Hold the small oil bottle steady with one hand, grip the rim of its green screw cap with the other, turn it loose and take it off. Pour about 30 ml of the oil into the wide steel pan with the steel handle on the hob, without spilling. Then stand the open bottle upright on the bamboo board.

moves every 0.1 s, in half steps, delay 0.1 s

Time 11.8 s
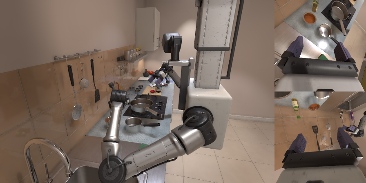C519 R529590558431561462545494411094e614624582 L471595465491558581595482523094e476620364

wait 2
R496498496496498502500
R493496489492496503500
R488492483488494503500
R484488476482492504500
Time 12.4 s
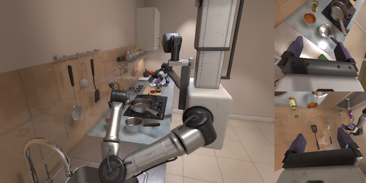C519 R527589555431557455548489413094e613624583 L471595465491558581595482523094e476620364

R481482470475490506500e482506502
R477478466469490507500e478508502
R475472462463488507500e478506502
R474466459457486506500e476506504
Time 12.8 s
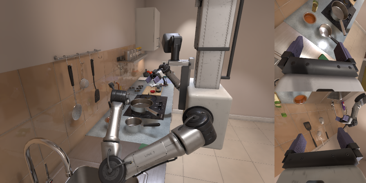C519 R523584549433543439555473421094e609625583 L471595465491558581595482523094e476620364

R472460457451486504500e472506503
R472454459446486501500
R469448465442486501500
R466444471438486498500
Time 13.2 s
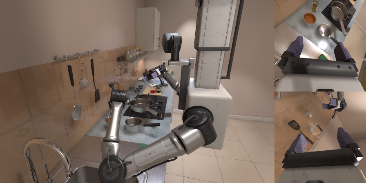C519 R516574540440514421563447443094e602625584 L471595465491558581595482523094e476620364

R462440476434486492500e461500505
R455440486429488486500e461496505
R448442495427490481500e461496505
R441448505426492477500e459496504
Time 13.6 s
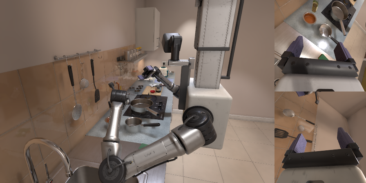C519 R507561536447477418559421484094e593624586 L472595465491558581595482523094e476620364

R432456514426494471500e461492505
R422468521427496463500e460490502
R411482526428498457500e460488502
R405500532430500453500e460486502
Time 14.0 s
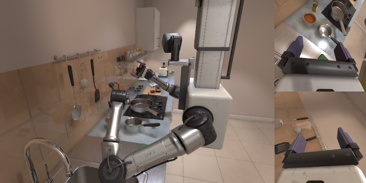C519 R490554540440451437537413533094e584622586 L471595465491558581595482523094e476620364

R398516537430504448500e463480505
R394534539433508444500e463476505
R396552537437510440500
R400570535441512438500
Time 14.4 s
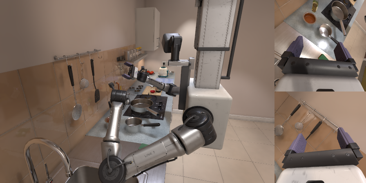C519 R467561548418455465506432573094e575617587 L471595465491558581595482523094e476620364

R411584532445516437500
R425596529452518435500
R439604527456520434500
R455608526462522436500e476468502
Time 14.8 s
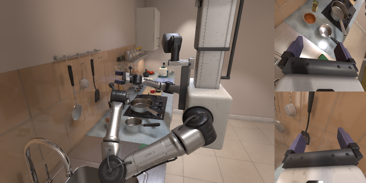C519 R449584555401496490492470595094e569611587 L471595465491558581595482523094e476620364

R470608523467522439500e478466502
R486602525471524441500e482466502
R500598524475524444500e486466503
R510590521481524448500e486472501
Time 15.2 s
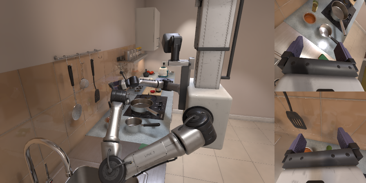C519 R447606561407537504501492600094e565604588 L471595465491558581595482523094e476620364

R516580520484522452500e488474501
R522568518486520457500e490474501
R526556518489520461500e494476501
R527548516491518467500e492482499
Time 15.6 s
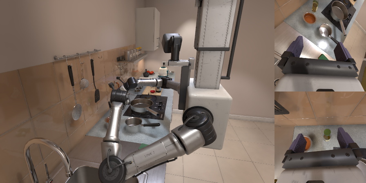C519 R451619564423562511514499599094e563599588 L471595465491558581595482523094e476620364

R523540512492514473500e494488499
R521530510496512478500e494488499
R517520508497508484500e496490500
R510512505497506490500
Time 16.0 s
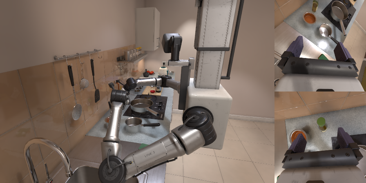C519 R456626567436575515523500597094e562596588 L471595465491558581595482523094e476620364

R504506502499504494500
R502502500
hold
hold
hold
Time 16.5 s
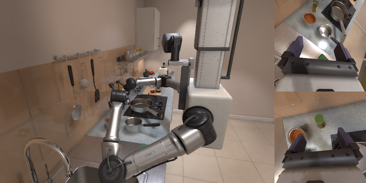C519 R456627567438577516525500597094e562596588 L472595465491558581595482523094e476620364

R494512501502500504490 L500500500498512518500
R490528503503500508500 L500500500497528538500
R482554502503498514500 L500500500493542560500
R474574504504498520500 L500500500491554576500
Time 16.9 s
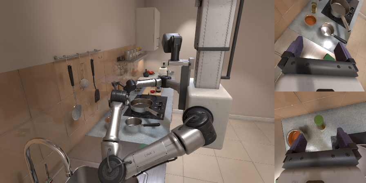C519 R453635568432571517524500597084e562599588 L472595465491558581599516499094e475618363

R471586505506500525500 L500500500491560581500
R471586505508500527500 L500500498490560583500
R471576505506500523500e489544487 L500498498492560584500
R473562506503500514500 L500500500490560583500
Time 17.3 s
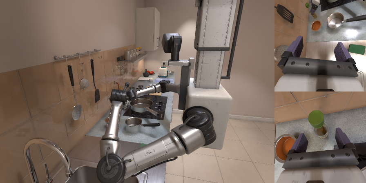C519 R447651569422559519524500597084e560610585 L472595465492558581568563462094e475614360

R473550508501500508500 L498500502490560583500
R473544508 L500500500491558581500
R477534506 L500500498494548566500
R484526505 L500500500496534548500
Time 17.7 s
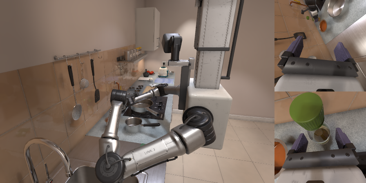C519 R442660570420556520524500597084e556615582 L472595465492558581504581442094e475611358

R492514503 L500500502498518526500
R498504502
hold
hold
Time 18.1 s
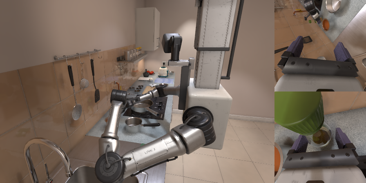C519 R441662571420556520524500597084e555617581 L471595465491558581490580442094e475611357

R500500500500500500465 L500500498500500500460
R500500500 L500500500500500500460
L500500500500500500460
hold
hold
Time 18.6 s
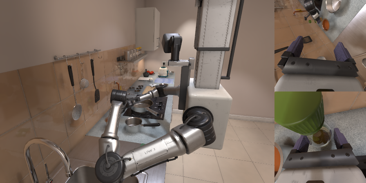C519 R441662571420556520524500597066e555617581 L472595465491558581490580442094e475611357

hold
hold
L500500500500500500460
L500500500500500500467
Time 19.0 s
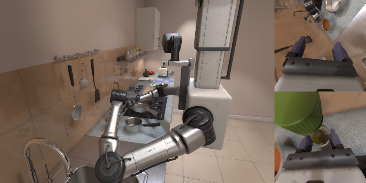C519 R441662571419556520524500597053e555617581 L472595465491558581490580442073e475611357

R500500500500500500495
hold
hold
R500498500
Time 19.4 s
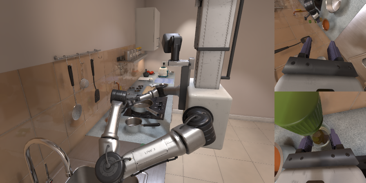C519 R441662571419556520524500597053e555617581 L472595465491558581490580442049e475611357

R500490500 L500498504496502500500
R500476498 L499498508490504501500
R500452500 L499496514482508502500
R500432500 L496496520476510504500
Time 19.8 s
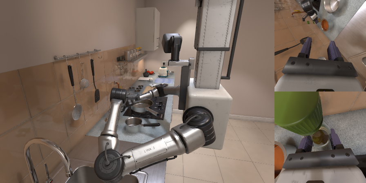C519 R441657570420556520524500597053e555614582 L471595466493564577487576436049e473607361

R500416498 L496494524472514503500
R501410494e503456512 L496494526468514503500
R503408486500496500500e507454513 L496492526467514505500
R509414473500490500500e507460511 L496492526467516505500
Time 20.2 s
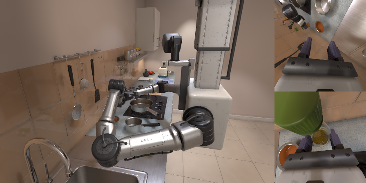C519 R441638569419556519523500597053e556605585 L470594472498580561477559422049e469597373

R517442447500480500500e511474509 L498492524465516505500
R525472426500472500500e513486507 L498492524465514505500
R530488414500468502500e512492505 L496490524468514503500
R530494414500468500500 L494490524468514503500
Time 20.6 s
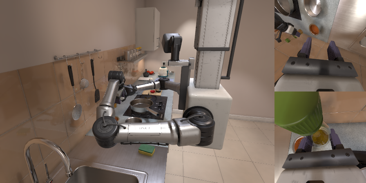C519 R446630554417556504504500600053e559601587 L470592477502592539466537413049e468586386

R530498414500466500500 L496492526467514505500
R530498412500466500500 L496490526467516505500e511442561
R530500414500466500500 L496492526467516505500e515434556
R530498412500466500500 L493492530469518505500e521432560
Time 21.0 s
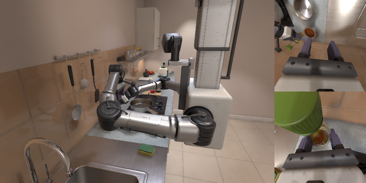C519 R453629535419556483479499598053e560600587 L469590483502599514455513412049e470573400

R532498415498468500500 L492498539476524504500e524444562
R532496417498468500500 L492504547484530505500e526456565
R529496424500470500500 L491510555492532503500e527468561
R524498434500474500500 L489514559498534502500
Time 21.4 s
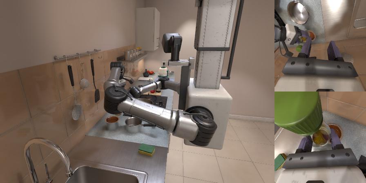C519 R460629517425556465457500590053e557600586 L467591493500600500437500422049e475564414

R516498453500482500500 L489516559500536502500
R510498473500490500500 L491518559500536500500
R505498488500494500500 L493518556500534500500
R502500496 L493516550502532502500
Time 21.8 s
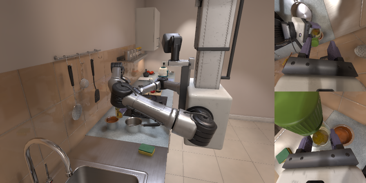C519 R462628510429556457448500586053e555600585 L465594505501600499419500442049e481565427

L493512535502522502500
L496508522502514500500
L497504510
L500500504
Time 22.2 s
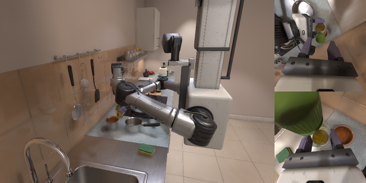C519 R462629510429556457448500586053e555600585 L464596511500600500412500452049e484566433

hold
hold
L498508500
L498518500
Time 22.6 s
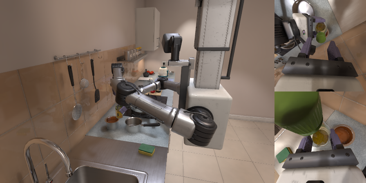C519 R462629510429556457448500586053e555600585 L464597511500600500412500452049e484567433

L498528500
L498534500
L500530500
L500522500
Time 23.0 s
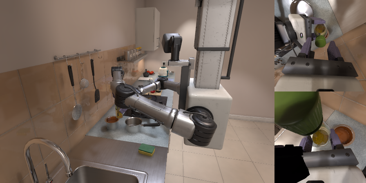C519 R462629510429556457448500586053e555600585 L464603511500600500412500452049e482570432

hold
hold
L500500500
hold
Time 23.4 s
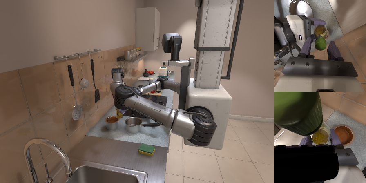C519 R462629510429556457448500586053e555600585 L464604511500600500412500452049e482571432

L500500500498500500476
hold
hold
hold
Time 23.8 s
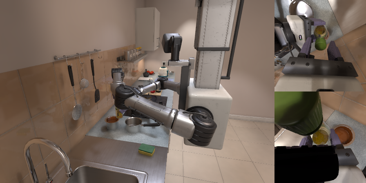C519 R462629510429556457448500586053e555600585 L464604511500600500412500452043e482571433

hold
hold
L500500500
hold
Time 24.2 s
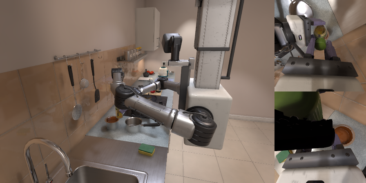C519 R462629510429556457448500586053e555600585 L464604511500600499412500452030e482571433

L500500500500496500494
L500500500500476500500
L500500500502452500500
L500500500502420500500
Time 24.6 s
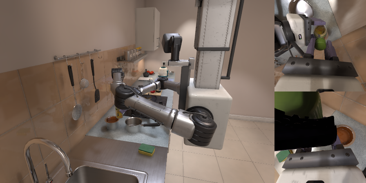C519 R463629510430556456446499584053e555600585 L464604511500600500426500433030e482571432

R498500502500506500500 L498500502500396500500
L500500502500386500500
L500500500500386500500
L502500500500390500500
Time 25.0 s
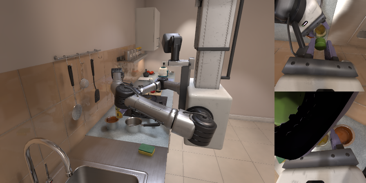C519 R462629510429555457449500586053e556600585 L464604511500600500500500400030e482570432

L500500500500390500500
R500500500 L500500500500388500500
L500500500500388500500
L500500500500390500500
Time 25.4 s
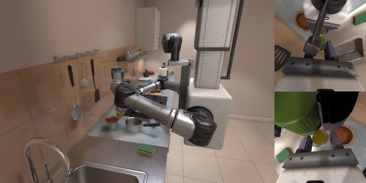C519 R462629510429555457449500586053e556600585 L464604511500600500575500433030e482569432

L500500502500390500500
L500500502500390500500
R500500498 L502502502500390500500
L500502500500390498500
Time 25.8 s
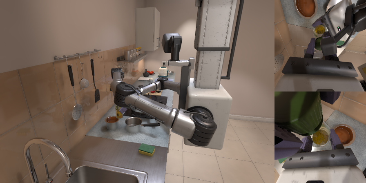C519 R462629510429556457449501586053e556600585 L464604511500600500600500500030e483567432

R500500498 L500500500500388498500
L500500502500388500500
L500500502500388500500
L500500502500390498500
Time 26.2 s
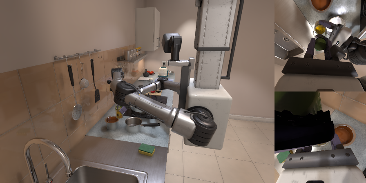C519 R462629510429556457449501586053e555600585 L464604511500600500567500574030e483566431

R500500498 L500500500500390498500
L500500500500390500500
L500500502502388500500
L500500502502388498500
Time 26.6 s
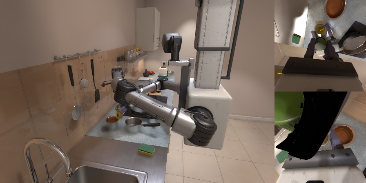C519 R462629510429556457449500586053e555600585 L464605511499600500489500599030e483564431

L498500502500390498500
R500500500 L498500500500390500500
L500500500502392500500
L500500500502412500500
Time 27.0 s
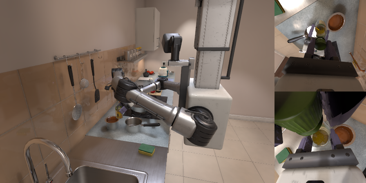C519 R462629510429556457448500586053e555601585 L464605511499600500420499559030e484561432

L500498500500438500500
L500492500500466500500
L500486500500488500500
hold
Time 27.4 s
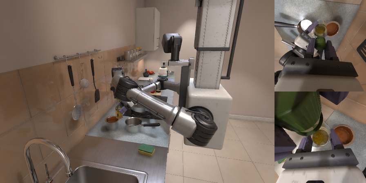C519 R462629510429556457448500586053e555601585 L464603511499600500406499533030e485560432

L500496500
hold
hold
L500488500
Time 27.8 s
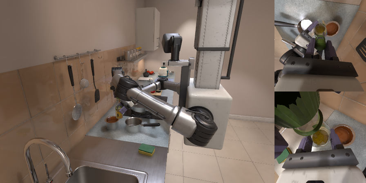C519 R462629510429556457448500586053e555601585 L464603511499600500406499533030e485560432

L498476496
L496466480
R502500502 L494468459
R505500511 L491502443
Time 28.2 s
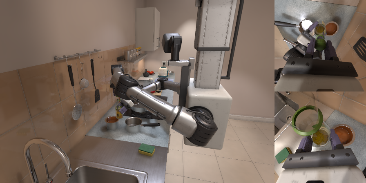C519 R462629510429556457449500586053e556601585 L463596506499600500406499533030e484556427

R512500523500498500500 L491546443498500498500
R522498546502496498500 L495580461
R532498569504494498500 L499594484
R540498586504494498500 L500600496
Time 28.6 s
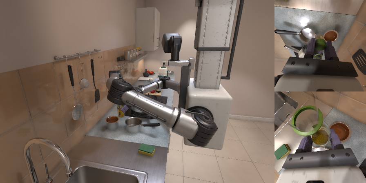C519 R467629520430557456446499584053e565598589 L462611498500600500406500533030e478561418

R544498592504494498500 L498602496
R544498592506494499500 L499600494
R542500594506494499500 L499600494
R542500594504494496500 L500602498
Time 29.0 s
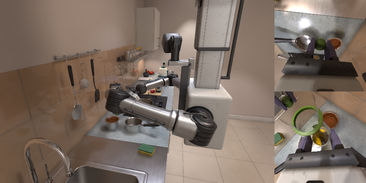C519 R476629540433559456443496582053e583594592 L461633496500600500406500533030e475572417

R544498594504492496500 L500602498
R544498594506492499500 L500600498
R544498594506494499500 L498598496
R544498594504494498500 L498590498e501548510
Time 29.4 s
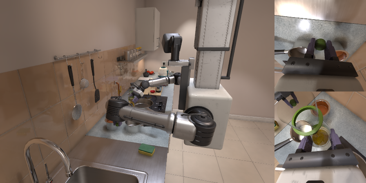C519 R487629563437563454438494578053e596591592 L461658496500600499406500533030e474585419

R542498594504494498500e526490498 L500578498e505542512
R542498594506494499500 L500560500500500500500e505532511
R544498594506494499500 L500542500e504526504
R544500594504492498500 L498532498
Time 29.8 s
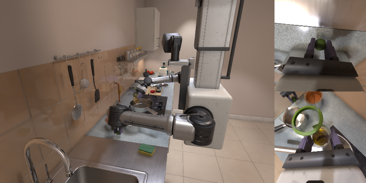C519 R497629584440565454434492575053e604589592 L461670496500600500406500533030e475593421

R544500594504492498500 L498528500
R542498592506494497500 L500524500
R544498594506494497500 L500520500
R544500594504494498500 L500512500
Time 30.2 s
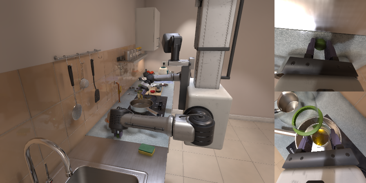C519 R506628602443568453430491571053e607589591 L461675496500600500406500533030e475597422

R540500590506496499500
R533500575516496495500
R523502554525496492500
R511504531531498491500 L500500500
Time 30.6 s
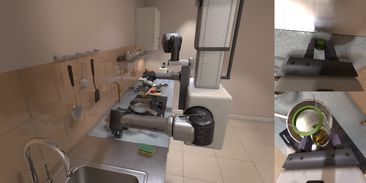C519 R514629619448576461427484567053e605589591 L461676496500600500406500533030e476597422

R503506512535500491500
R499506506535500491500
R501506506535500491500
R501510506535500491500
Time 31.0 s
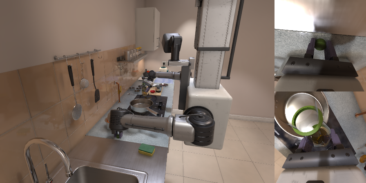C519 R514630621453587482426472561053e608588591 L461676496500600500406500533030e476597422

R502514504535500491500
R500514504533500493500
R499512506529500495500
R502508504520500496500
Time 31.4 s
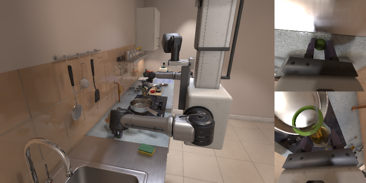C519 R514633622458591501424464554053e609587591 L461676496500600500406500533030e476597422

R502506502512500497500
hold
hold
hold
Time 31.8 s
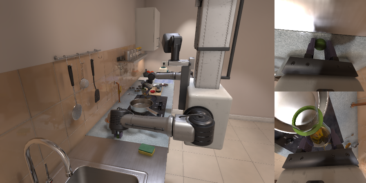C519 R514634622459591506424462552053e610587591 L461676496500600500406500533030e476597422

L500500500500500500526
hold
hold
hold
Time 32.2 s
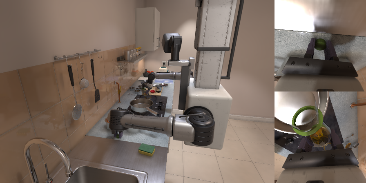C519 R514634622459591506424462552053e610587591 L461676496500600500406500533041e476597422

hold
hold
hold
hold
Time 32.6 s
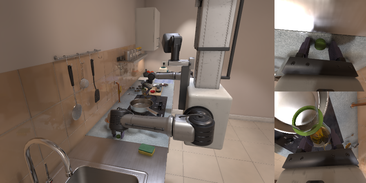C519 R514634622459591506424462552053e610587591 L461676496500600500406500533056e476597422

R500500502504500498500 L500492500
R500504502512500497500 L500480500
R500506502520500496500 L500458500
R502508504525502494500 L500434500
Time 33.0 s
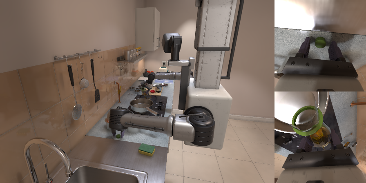C519 R514635623461591514423459549053e610587591 L462671496500600500406500533056e475594421

R501506506527500494500 L498412500
R499504506529500493500 L498400500
R501504506529500493500 L497400488500500502500
R500502504529500495500 L495410461500500504500
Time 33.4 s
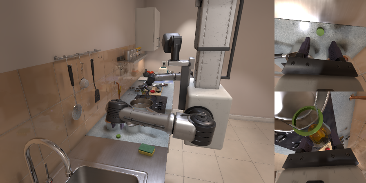C519 R515636624466588533421454540053e610587591 L461651495499600500406499533056e473581417

R502500504527500494500 L492430433497500508500
R502498502527500492500 L488454413497500512500
R502498502525500492500 L487472400497500514500
R500498502521500494500 L487480396497500514500
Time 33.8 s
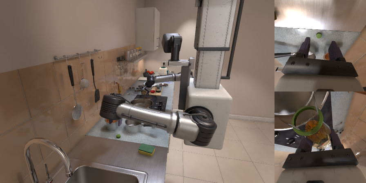C519 R515636625470581550418451530053e609587591 L459639477491600498406492533056e471569400

R500498502518500496500 L487480394497500514500
R502498502518500496500 L487478394497500514500
R502498502518500496500 L487478396495500514500e512462409
R500498500516500495500 L487480396495500514500
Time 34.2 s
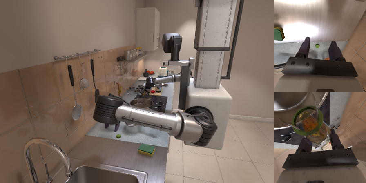C519 R515636625472574561416450523053e608588591 L456634454480598496407482534056e472561379

R500498500512502497500 L487478396497500514500
L487478394497500514500
R500500498502500500500 L487478396497500514500e531484406
L487478396497500516500e537486407
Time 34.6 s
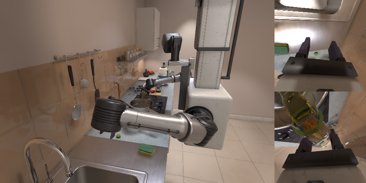C519 R515635625474571565416450521053e608588591 L453628429468595494410472534056e477557358

L487476396495498516500e543488405
L487478396495498514500e543514401
L487478398497500514500e548532396
L487478396497500514500e558528397
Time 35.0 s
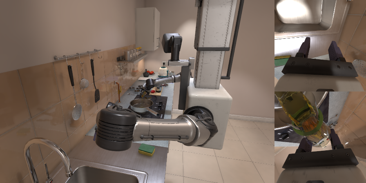C519 R515635625474571565416450521053e608588591 L451624409459591492413464535056e487559336

L487476396497500514500e563536403
L487476396497500516500e566548410
L487478396497500516500
L487476396497500514500
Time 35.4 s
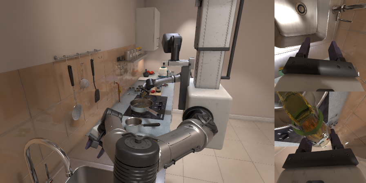C519 R515635625474571565416450521053e608588591 L448619386449585490418455536056e502568315

L489478401497498514500
L488478409497498514500
L491484427497500512500
L494490451497500508500
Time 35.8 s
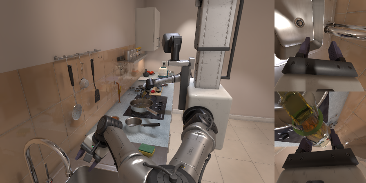C519 R515636625474571565416450521053e608588591 L445614365441580488423448537056e517578303

R498500502496500500500 L496494474
R498500502490500503500
R500500500482500504500
R502500500473500506500
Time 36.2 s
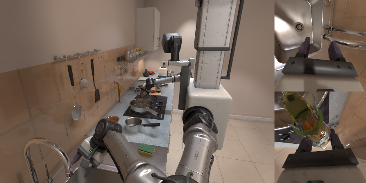C519 R515636625472577558417451526053e608588591 L445614363440579488423447537056e520579301

R500502498467500507500
R498502496465500509500 L500500500
R499502494465500509500
R499500494467500509500
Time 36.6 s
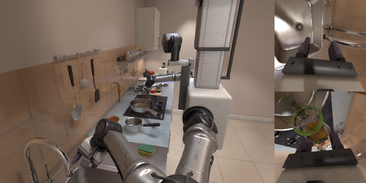C519 R515636624468586539420453537053e610587591 L445614363440579488423447537056e520579301

R498496496467500509500
R498492496467500509500
R499488494467500509500
R499488494467500507500
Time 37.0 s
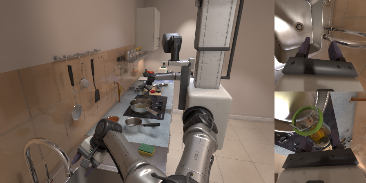C519 R514635623461591516423459548053e610587591 L445614363440579488423447537056e520579301

R499486494467500507500
R499480494467500509500
R499478494467500509500
R499480494467500507500
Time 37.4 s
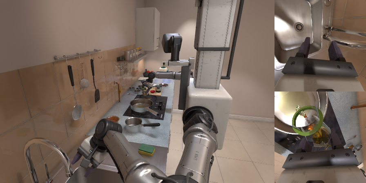C519 R514631621456589493425467558053e609587591 L445614363440579488423447537056e520579301

R499486494467500507500
R498492496467500509500
R498496496467500509500
R499496494467500509500
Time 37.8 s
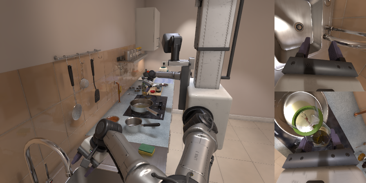C519 R514629620449580469427479565053e607588591 L445614363440579488423447537056e520579301

R499496494467500509500
R500496496467500507500
R498496496467500507500
R498496496467500509500
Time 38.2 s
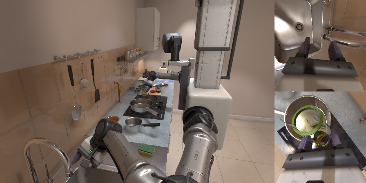C519 R513628619445567450428492569053e604589592 L445614363440579488423447537056e520579301

R498496498469500507500
R500498498475500506500
R498498498486500505500
hold
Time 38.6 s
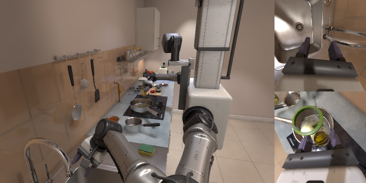C519 R513627619442556441428500570053e601591592 L445614363440579488423447537056e520579301

hold
hold
hold
hold
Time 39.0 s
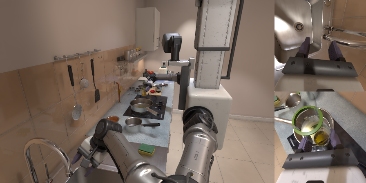C519 R513627619442556441428500570053e601591592 L445614363440579488423447537056e520579301

B500499500
B500495499
B500488497
B500480494
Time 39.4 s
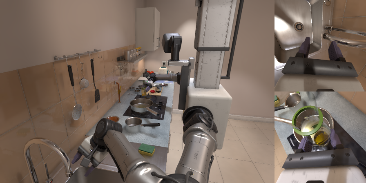C519 R514628620442556441429500570053e602591594 L445613365440579488423447537056e520579304

B500472492
B500465491
B501459489
R502498502 B501453487
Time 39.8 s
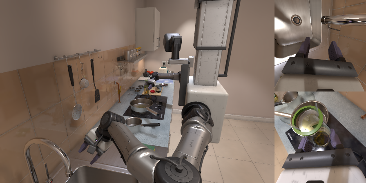C519 R524628640440556443431500572053e610591608 L447614386440579490425447540056e519579320

B501447486
B502442485
B504438483
B505435482
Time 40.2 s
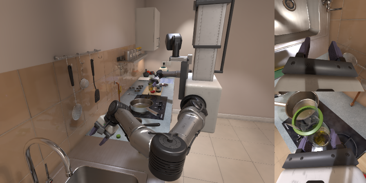C519 R540628668437556446435500576053e623591631 L450614419439579493427447543056e519579347

B505432482
B506431482
B507430481
B508429481
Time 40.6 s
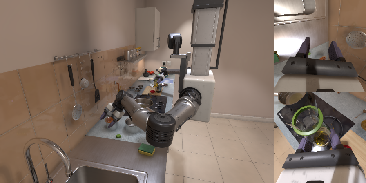C519 R558627701434556450439499579053e639591659 L454614457439579496429447547056e519579381

B510430481
B510433482
B510435482
B511438483
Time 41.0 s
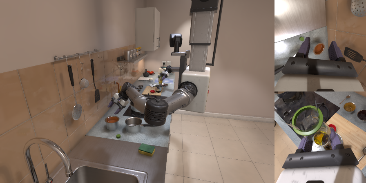C519 R576628732432556453443500582053e654591685 L459614494439579500432447551056e520579415

B511442484
B511448486
B511453487
B509459489
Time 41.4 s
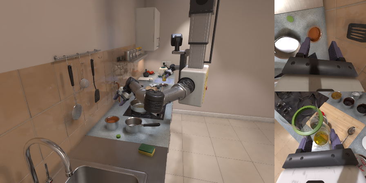C519 R588627753430556456447499585053e667591707 L462614520439579502434447554056e520579443

B508466491
B507472492
B505479494
B503487496
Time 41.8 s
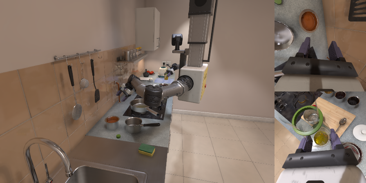C519 R596627767429556458449499586053e674591718 L464614537439579504435447555056e520579458

B502494498
hold
hold
hold
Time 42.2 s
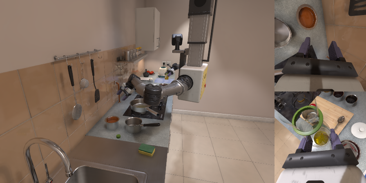C519 R597627768429556458449500586053e674591719 L464614539439579504436447555056e520579460

hold
hold
hold
hold
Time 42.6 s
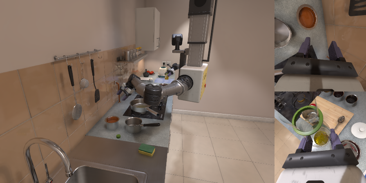C519 R597627768429556458449500586053e674591719 L464614539439579504436447555056e520579460

R488500499500502500500
R472500495500504500500
R449502489500506500500
R427506485500508500500
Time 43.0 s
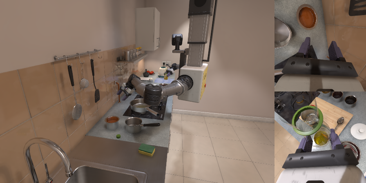C519 R589628766427556461452500588053e673592720 L464614539439579504436447555056e520579460

R409506484500510500500
R401506483500514500500
R399506481500514502500
R399506481500512502500
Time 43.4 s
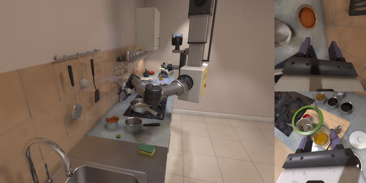C519 R567630762424556467460500592053e664595723 L464614539439579504436447555056e520579460

R399504481500512500500
R397506481500514500500
R401512483500514500500e439512509
R411524484500512500500e439510507
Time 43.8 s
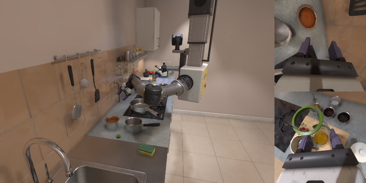C519 R548631759422556473468500595053e651599725 L464614539439579504436447555056e520579460

R435546488500508500500
R463568493500506500500
R488580499
R500576500
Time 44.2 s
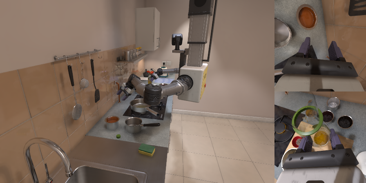C519 R538647757420556477472500596053e643605725 L464614539439579504436447555056e520579460

R500558500
R500542500
R500530502
R502526502
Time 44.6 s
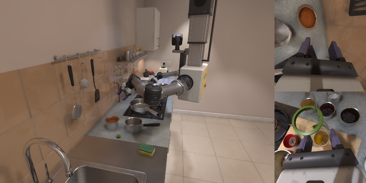C519 R538656757420556477472500596053e641610724 L464614539439579504436447555056e520579460

R502522500e496504500
R500520500
R500510500
hold
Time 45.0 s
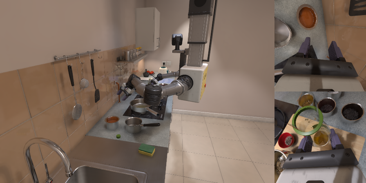C519 R538659757420556477473500596053e640611723 L464614539439579504436447555056e520579460

hold
R500502500500500500527
hold
hold
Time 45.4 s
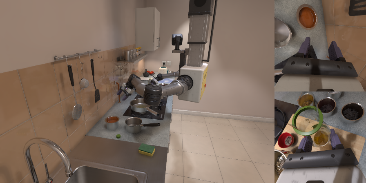C519 R538659757420556477473500596053e640611723 L464614539439579504436447555056e520579460

hold
R500500500
hold
hold
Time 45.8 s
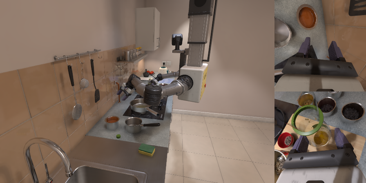C519 R538659757420556477473500596080e640611723 L464614539439579504436447555056e520579460

hold
R500498500
R506488503
R514476503
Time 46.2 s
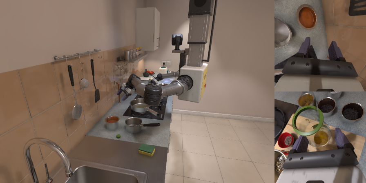C519 R538658757420556477473500596080e641611724 L464614539439579504436447555056e520579460

R524462506
R531448511500500498500
R535434511503500494500
R537426511503500488500
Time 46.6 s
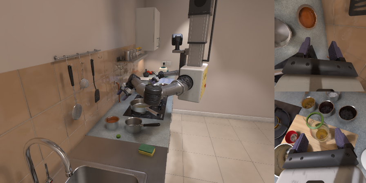C519 R545647759421558478473500596080e648605724 L464614539439579504436447555056e520579460

R541418512504500482500
R543412512506498480500
R541414514506498480500e520454502
R537424511506500482500
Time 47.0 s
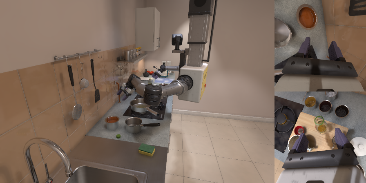C519 R555627762431570480472500596080e654595725 L464614539439579504436447555056e520579460

R527442509503500486500
R518466504501500490500
R506484501
hold
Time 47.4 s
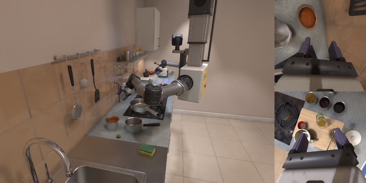C519 R558620763436574481473500596080e655591725 L464614539439579504436447555056e520579460

hold
hold
hold
hold
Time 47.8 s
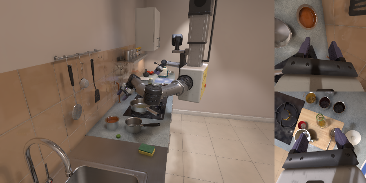C519 R558620763436574481472500596080e655591725 L464614539439579504436447555056e520579460

hold
hold
hold
hold
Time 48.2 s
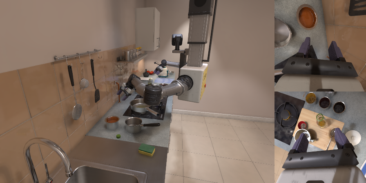C519 R558620763436574481472500596080e655591725 L464614539439579504436447555056e520579460

hold
hold
hold
hold
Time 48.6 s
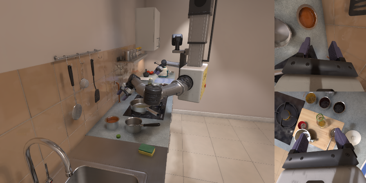C519 R558620763436574481472500596080e655591725 L464614539439579504436447555056e520579460

hold
hold
hold
hold
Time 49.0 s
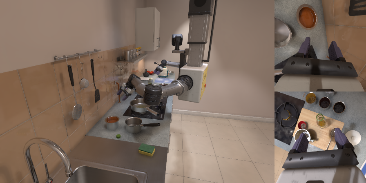C519 R558620763436574481472500596080e655591725 L464614539439579504436447555056e520579460

done
